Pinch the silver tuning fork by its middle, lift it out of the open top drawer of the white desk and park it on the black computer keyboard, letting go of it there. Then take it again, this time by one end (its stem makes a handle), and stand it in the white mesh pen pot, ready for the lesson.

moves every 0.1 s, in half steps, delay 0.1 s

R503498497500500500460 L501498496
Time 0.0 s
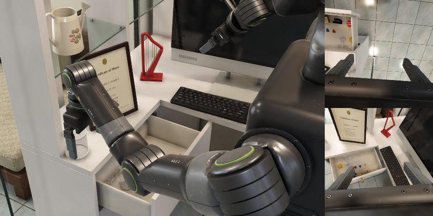C536 R543658555466572560568475569110e629598543 L452699478500600500453500412110e496671425

R500498500498504506460
R495500503494508513460
R484504510488516524500e509562511
R474510518480526538460e510600516
R468514522475534547460e507610514
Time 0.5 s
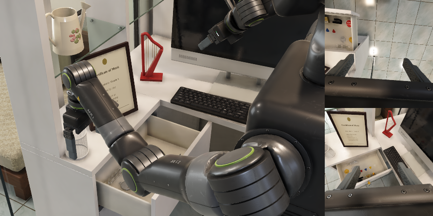C536 R540659557462572558577490563077e630604544 L452699478500600500453500412110e495671425

R466516524471536549460e499608510
R462518523470538551460e493614502
R464520524469540549460
R465524523468540547460
R465526523467542545460
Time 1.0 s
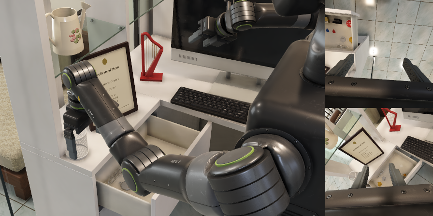C536 R529665565450567555586543526037e629633546 L452699478500600500453500412110e495671425

R465532523465542544470
R465536520464542543500
R464540517463542540500
R463542516463544540500
R460548513460544537500
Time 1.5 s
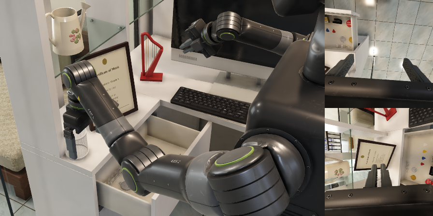C536 R519675572445564553561574473000e620660541 L452699478500600500453500412110e495671425

R458554509460544534500
R455558504459546533500
R453562500457546532500
R448564493458546530500
R444568486458546527500
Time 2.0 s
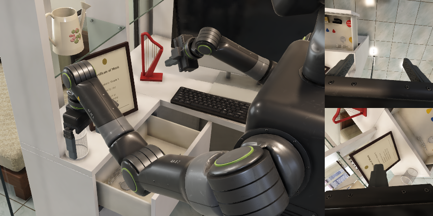C536 R506692574447568551513566426000e603681531 L452699478500600500453500412110e496671425

R439572479456546523500
R435574474456548521500
R435572466459546518500
R434568457460544513500
R434564451463542510500
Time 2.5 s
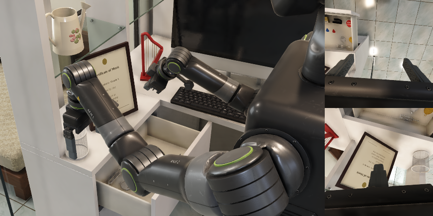C536 R488713568453577544465529411000e580693517 L452699478500600500453500412110e496671425

R433560446465540507500
R439554445471536504500
R448546447476530501500
R463532458483522499500
R476518472488514498500
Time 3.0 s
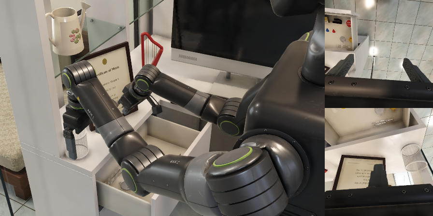C536 R470729554464587534436503424000e558694505 L452699478500600500453500412110e496671425

R487508484493506499500
R498500493497502500500
hold
hold
hold
hold
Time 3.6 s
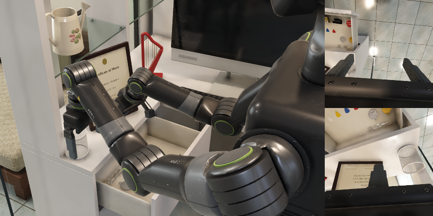C536 R468731551466588532432500427000e553692503 L452699478500600500453500412110e496671425

hold
hold
R501496496
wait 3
R501500498 L503502497
R501506498e496504502 L503508497e494504500
R503514497e496514502 L503516497e494514500
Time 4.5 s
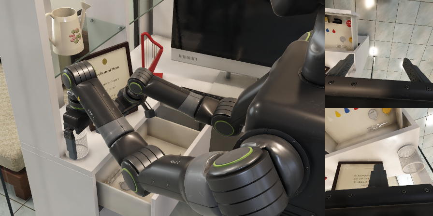C536 R468731551466588532432500427000e553692503 L452699478500600500453500412110e496671425

R503524497e496524502 L500524497e493522499
R501532498e493532502 L500532497e493530499
R500540497e494538500 L501540496e494538500
R500546497e494540500 L503548497e496540499
R500550497e496538499 L503550497e497540497
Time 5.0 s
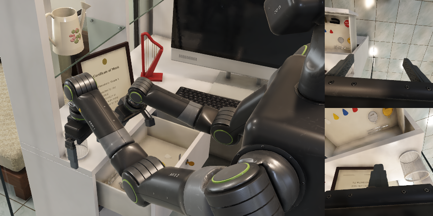C536 R468741551466588532432500427000e553701503 L452709478500600500453500412110e496679425

R503544497e494536500 L501544496e496538499
R503536497e496536502 L500538497e494536500
R501536498e496538502 L501538498e494536500
R501538498e495538503 L503538497e494538500
R501538498e494538500 L503540497e494538500
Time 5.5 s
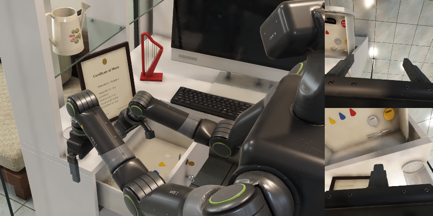C536 R468753551466588532432500427000e553712503 L452721478500600500453500412110e496691425

R500538497e494538500 L501542496e494538500
R500540497e494538500 L501542496e494538500
R501538496e494538500 L500538497e494536500
R503538497e496538502 L501538498e494536500
R501538498e496538502 L503538497e494536500
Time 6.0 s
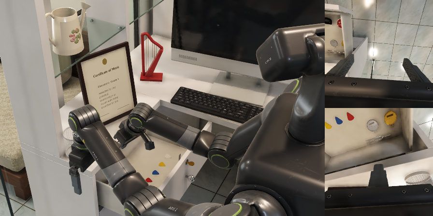C536 R468765551466588532432500427000e553724503 L452733478500600500453500412110e496703425

R501540498e496538502 L503540497e496538499
R501540498e496538502 L500540497e496538499
R501540498e496538502 L500540497e494538500
R501538498e496538502 L501540496e494538500
R500536497e494538500 L503538497e496538499
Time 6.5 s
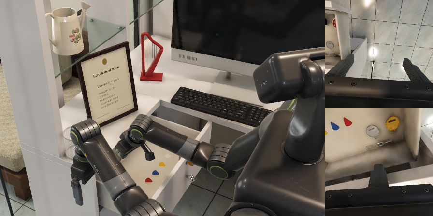C536 R468777551466588532432500427000e553736503 L452745478500600500453500412110e496714425

R500538497e494538500 L503540497e494538500
R501540498e496538502 L501540498e494538500
R501540498e497538500 L501542498e496538499
R503536497e496538502 L500538497e494536500
R503538497e497538500 L501538496e496538499
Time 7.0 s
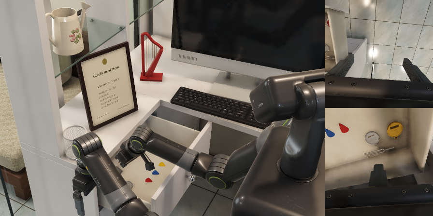C536 R468788551466588532432500427000e553747503 L452757478500600500453500412110e496726425

R501538498e496538502 L503536497e494536500
R500530497e495536503 L501532498e494534500
R500520497e495532503 L501522498e493528502
R501512498e496518502 L500514497e494516500
R501504498e496504502
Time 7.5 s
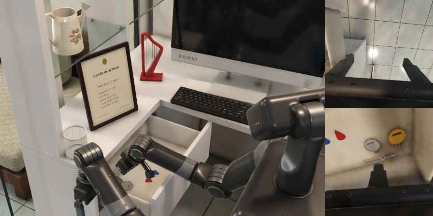C536 R468797551466588532432500427000e553758503 L452765478500600500453500412110e496736425

R501500498
L503500497
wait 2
R494506500502500501500
R486518504505500504500
R474534509506502505500
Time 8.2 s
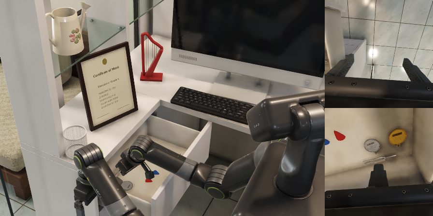C536 R468798551465588532432500427000e553759503 L452765478500600500453500412110e496737425

R464546511506502508500
R463548513506502508500
R464542514508502506500
R467534517506502505500
R471526515
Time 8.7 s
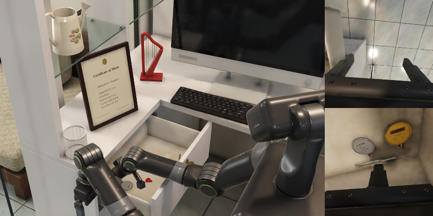C536 R458810556461584538431500428000e545755502 L452766478500600500453500412110e496737425

R478518513
R485512511
R492508506
R497506500
R501502498
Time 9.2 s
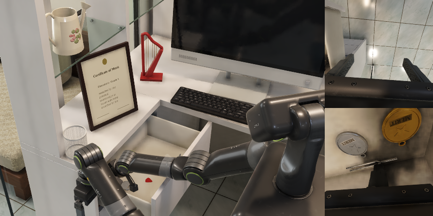C536 R452816560460583539430500428000e535744505 L452766478500600500453500412110e496737425

hold
hold
R510500506
R520500517500498500500
R528500526498496499500
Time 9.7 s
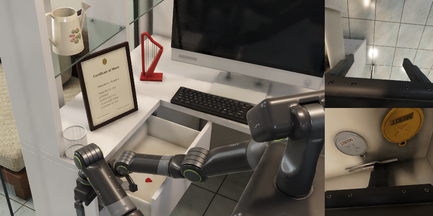C536 R452817560460583539430500428000e533742506 L452766478500600500453500412110e496737425

R531500529497496497500
R532500530497496495500
R535500530497494495500
R535500527497492495500
R537500524495490493500
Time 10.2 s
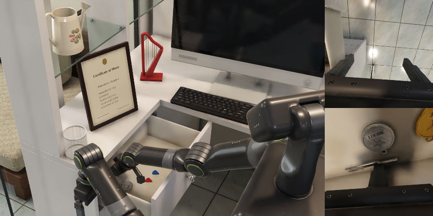C536 R459817569460585535434500425000e537742512 L452766478500600500453500412110e496737425

R540500521494486492500
R543500518492484491500
R548500512492482488500
R550502503490478484500
R550502490490476481500
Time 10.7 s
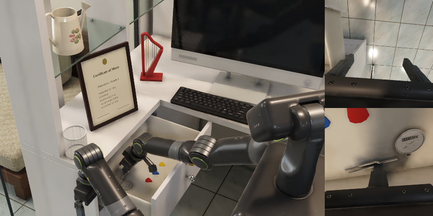C536 R468817575463589525444500417000e542740518 L452766478500600500453500412110e496737425

R549502476490474478500
R544502467488474477500
R538502461490476478500
R528502464494480482500
R519500472496488489500
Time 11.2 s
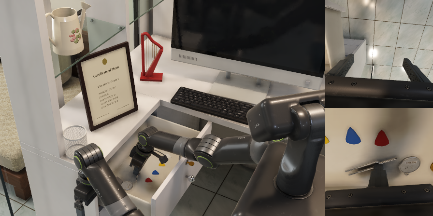C536 R479818571477597509465500406000e546742520 L452766478500600500453500412110e496737425

R511490483497498495500
R508478494500508497534
R508472499503526500500
R513474500505542504500
R516478503505550504500
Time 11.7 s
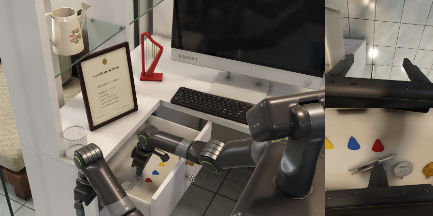C536 R482814568482598509460501408000e550746519 L452766478500600500453500412110e496737425

R515480504505554504500
R515480504506556505500
R516480506507558504500
R516480506507558504500
R517480504506556505500
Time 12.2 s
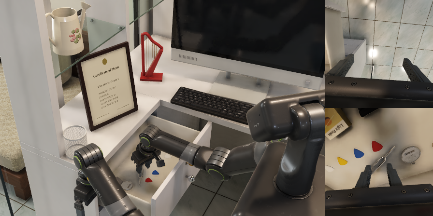C536 R486809569486596523420503440034e555752517 L452766478500600500453500412110e496737425

R519480506506556505500
R517480504505556504500
R516484503505550504500
R512484502506540502500
R510488501504528501500
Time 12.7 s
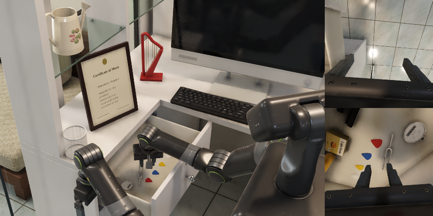C536 R491805571497595532401501489034e555753515 L452766478500600500453500412110e496737425

R506492500502518501500
R504496498
hold
hold
hold
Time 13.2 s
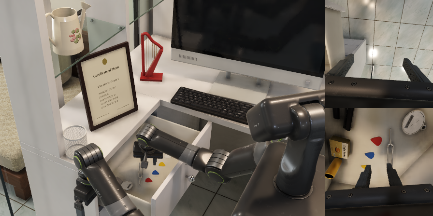C536 R492803572501594534400500504034e554752515 L452766478500600500453500412110e496737425

R493510502
R484524507503498500500
R473540514
R466550518503496500500
R470544514
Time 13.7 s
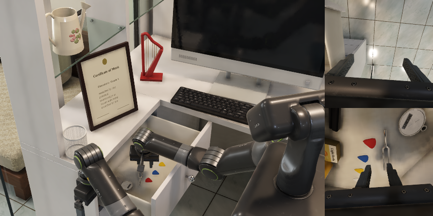C536 R487811574501594535400500503034e549749515 L452766478500600500453500412110e496737425

R479530506
R490518502
R500510500
R504504495
hold
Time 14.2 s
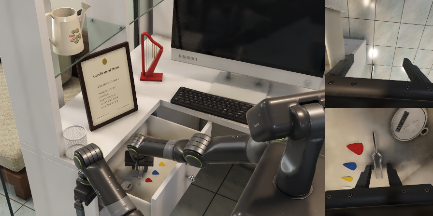C536 R483819577501593536400500501034e536736516 L452766478500600500453500412110e496737425

hold
R505496494500500500466
hold
hold
hold
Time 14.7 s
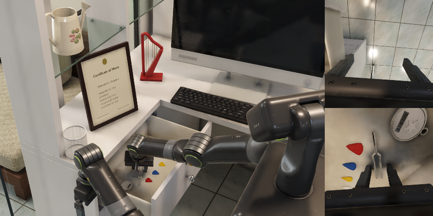C536 R483819577501593536400500501033e535736516 L452766478500600500453500412110e496737425

hold
hold
hold
hold
R514486493
R522470490
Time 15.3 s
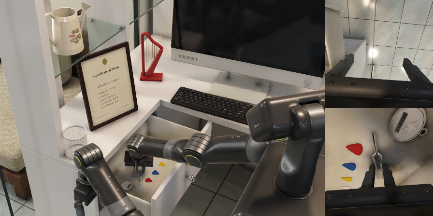C536 R483818576501593536400500501017e535736516 L452766478500600500453500412110e496737425

R529452488
R531436485500500503500
R535426490500500506500
R535414506501500508500
R529404522498502512500
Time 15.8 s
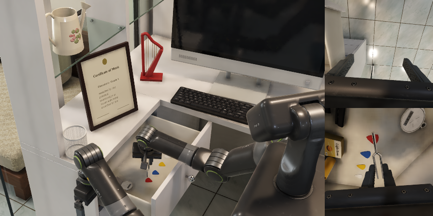C536 R491803574498593536400497501017e553752515 L452766478500600500453500412110e496737425

R524400534498502514500
R522402539500502516500
R522402539500502518500
R525404542500502518500
R531408544500504516500
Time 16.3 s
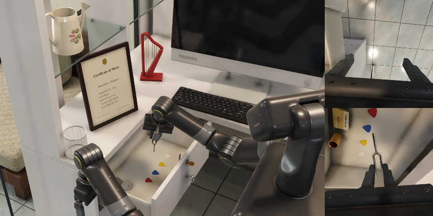C536 R498777584484592536402482503017e566747528 L452766478500600500453500412110e496737425

R535412548501508511500
R543420555501512508500
R553434561500516506500
R565450566500520500500
R571466571502524494500
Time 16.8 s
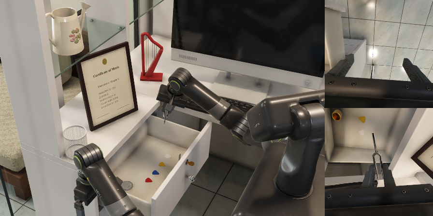C536 R510756600481590538404474514017e577734541 L452766478500600500453500412110e496737425

R574478573502524488500
R574488576501524483500
R573498578501524477500
R564506573501522474500
R553514561501516474500
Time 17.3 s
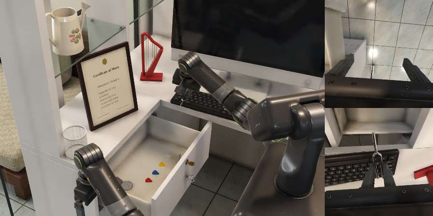C536 R530753622504592540407488536017e578723547 L452766478500600500453500412110e495737425

R539520541501510480500
R521528518502506488500
R509528505502502494500
R503522497
R501512496
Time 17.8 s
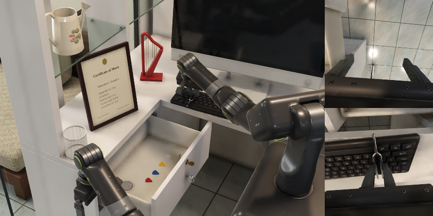C536 R537760630518590539409500542017e568717548 L452766478500600500453500412110e496737425

hold
R501498496
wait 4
R502496494
hold
hold
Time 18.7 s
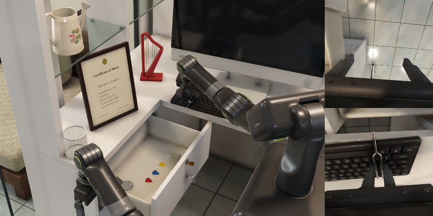C536 R537762630518590539409500542017e568718547 L452766478500600500453500412110e496737425

hold
R501496496500500500515
hold
hold
R502496494
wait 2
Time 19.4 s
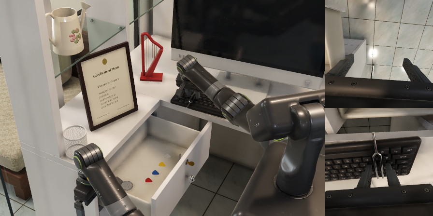C536 R537762630518590539409500542032e568718547 L452766478500600500453500412110e496737425

R501494493
R499486489
R493478478
R484470460504500498500
R480474449510500495500
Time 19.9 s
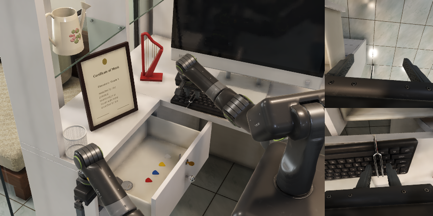C536 R536759627518590540409500542032e570719547 L452766478500600500453500412110e496737425

R480482449512500495500
R482490456510500495500
R488496468505500497500
R494498482504502498500
hold
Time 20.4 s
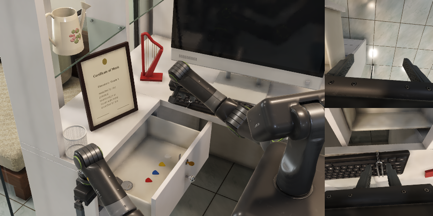C536 R531756616522585547409500542032e572728544 L452766478500600500453500412110e495737425

R501498496500500500500
hold
hold
R501508498500498500500
R503520500
R503530500500496500500
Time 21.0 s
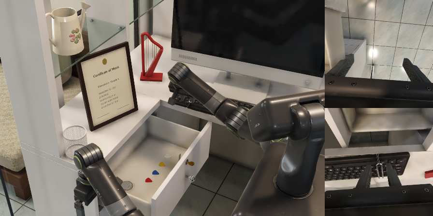C536 R531757616522585547409500542032e572729543 L452766478500600500453500412110e496737425

R504532498
R503526497500498500500
R500516497
R500508497
hold
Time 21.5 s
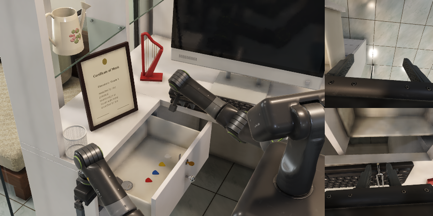C536 R531765616521585548408500540032e573732542 L452766478500600500453500412110e496737425

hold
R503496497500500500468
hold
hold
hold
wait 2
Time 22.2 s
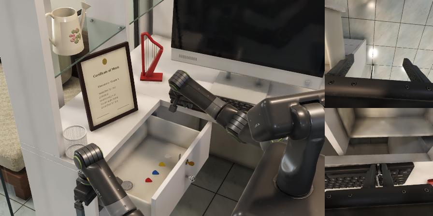C536 R531765616521585548408500540005e573732542 L452766478500600500453500412110e496737425

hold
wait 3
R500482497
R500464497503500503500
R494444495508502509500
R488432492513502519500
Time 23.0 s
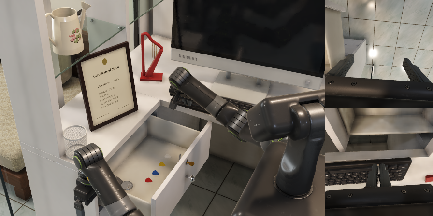C536 R531760616520585549408498540005e574731542 L452766478500600500453500412110e496737425

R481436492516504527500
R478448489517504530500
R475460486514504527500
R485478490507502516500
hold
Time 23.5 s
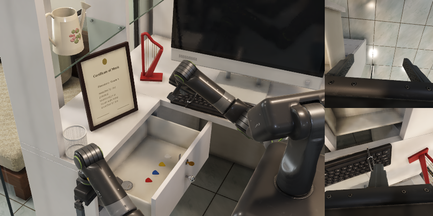C536 R525746614502580560413472541000e581730544 L452766478500600500453500412110e496737425

hold
R504506498498500496526
R506514500496500492500
R509522502492500488500
R510530503490502484500
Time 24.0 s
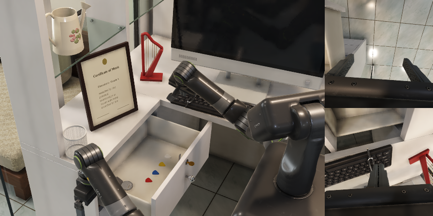C536 R525748614505581558412475542007e580730544 L452766478500600500453500412110e495737425

R512532502490502484500
R512534502489502482500
R513532503491502482500
R512532502490500484500
R509528502493500489500
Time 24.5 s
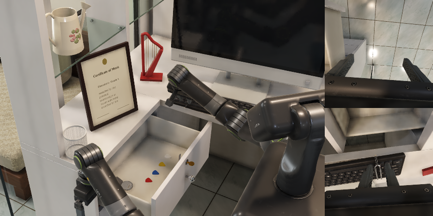C536 R528758616519585549411494545026e573730542 L452766478500600500453500412110e496737425

R507526501496500492500
R504524498
R501516498
R500508497
hold
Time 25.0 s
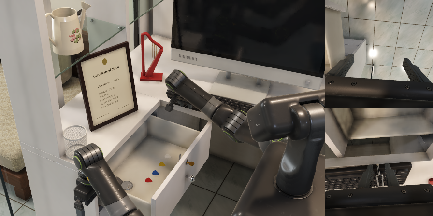C536 R529765616523585547410500545026e569731541 L452766478500600500453500412110e496737425

hold
R503496497500500500474
hold
hold
hold
hold
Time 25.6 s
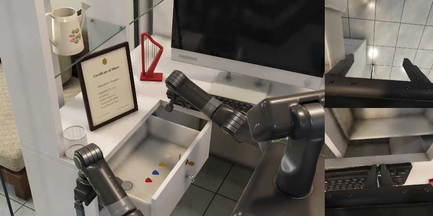C536 R529765616523585547410500545004e569731541 L452766478500600500453500412110e496737425

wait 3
R500482497
R500466497502500504500
R494444495508502512500
R490430494514502517500
R484436491517502523500
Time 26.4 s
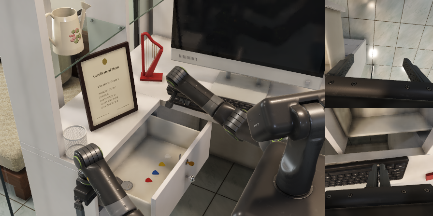C536 R528759616520585549411495545003e571730542 L452766478500600500453500412110e496737425

R478450489518502528500
R470456485517502533500
R467456483513504534500
R461456478510504535500
R455458472506502536500
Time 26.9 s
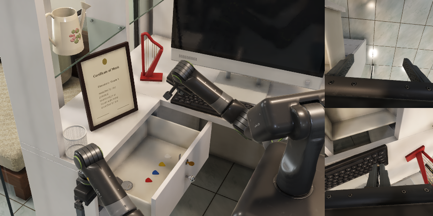C536 R521745613499579561418464544003e579730544 L452766478500600500453500412110e496737425

R451460469503502537500
R450462466499502536500
R445464463496502536500
R441464461493502536500
R440466457490502536500
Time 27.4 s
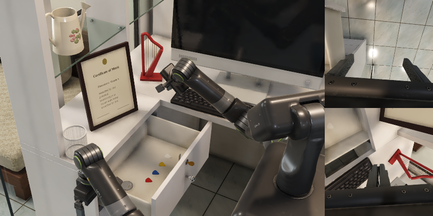C536 R507734605474574563436438546003e579730544 L452766478500600500453500412110e495737425

R438470455487500534500
R437470454486500532500
R435470453483500533500
R432474450480500530500
R432474450478500529500
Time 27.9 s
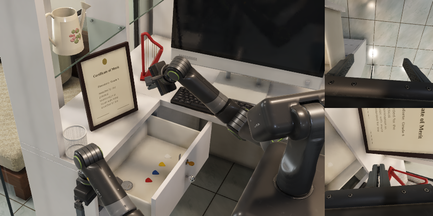C536 R489726593452569554459428556003e572730543 L452766478500600500453500412110e496737425

R431476449477500527500
R432478447474500525500
R430478446472502524500
R430478446471502522500
R429480445470500519500
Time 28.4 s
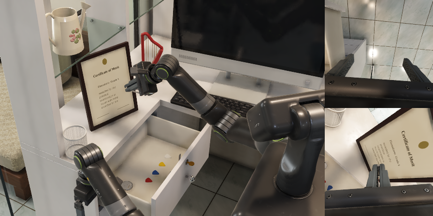C536 R470721580435566538477435573003e559729539 L452766478500600500453500412110e496737425

R429482445470500517500
R429482442469500515500
R429482442466502513500
R429484442465502510500
R429486442466502506500
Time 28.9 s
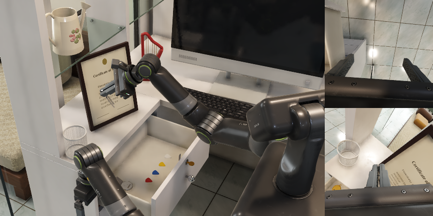C536 R449716565425564519487459590003e544725532 L452766478500600500453500412110e496737425

R430486443465504504500
R433484443465504501500
R441486449469502500500
R450488457473502501500
R466492469482502500500
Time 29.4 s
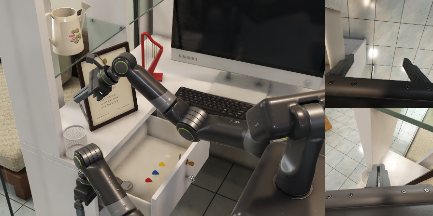C536 R429713550423564499490490599003e529715524 L452766478500600500453500412110e496737425

R480494480489502501500
R493496489
hold
hold
hold
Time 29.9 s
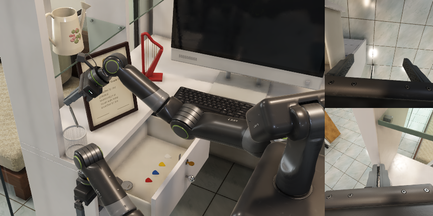C536 R424712546423564493492500600003e525711522 L452766478500600500453500412110e496737425

hold
hold
R501498498
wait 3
R501508496502496501500
R500524494500494503500
R499544492499490504500
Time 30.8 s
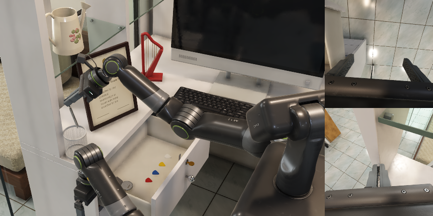C536 R424714546423563492490499599003e525712522 L452766478500600500453500412110e496737425

R498560490498484506500
R498568490498482506500
R501568490499484507500
R501560490500486506500
R499550492499488504500
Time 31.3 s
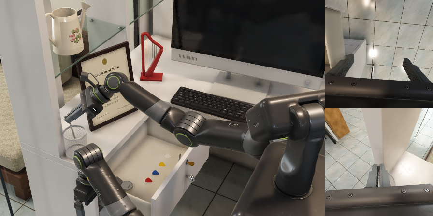C536 R423732544422559480476500597003e528719521 L452766478500600500453500412110e496737425

R501534493500492503500
R504522495
R503514497
R503510497
R501504496
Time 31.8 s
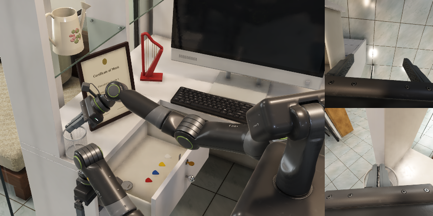C536 R422740544422558477471500596003e528721520 L452766478500600500453500412110e496737425

hold
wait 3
R503498497500500500522
hold
hold
hold
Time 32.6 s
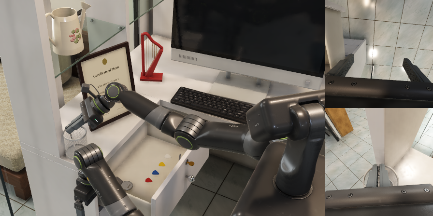C536 R422741544422558477471500596003e528721520 L452766478500600500453500412110e496737425

hold
hold
hold
hold
R505496497
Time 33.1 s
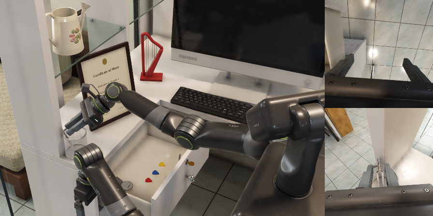C536 R422741544422558477471500596025e528721520 L452766478500600500453500412110e496737425

R511486499
R521474503500500500519
R540458508
R558442515
R571438518
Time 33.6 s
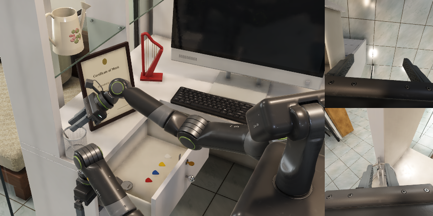C536 R427736545422558477471500596025e532723523 L452766478500600500453500412110e496737425

R577440518
R571446518
R560454516
R542468509
R526480504
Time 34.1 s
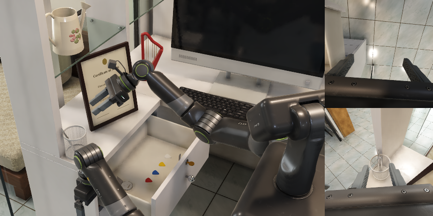C536 R446721551422558477472500596044e545725533 L452766478500600500453500412110e496737425

R511490499
hold
hold
hold
hold
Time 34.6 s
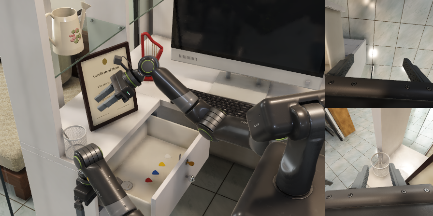C536 R449719552422558476471500596044e547724535 L452766478500600500453500412110e496737425

hold
hold
hold
hold
hold
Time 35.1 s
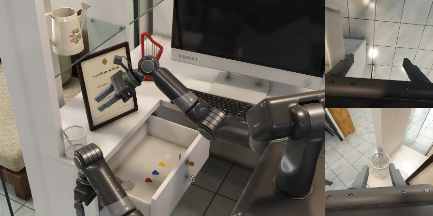C536 R449719552422558476471500596044e547724535 L452766478500600500453500412110e496737425

done
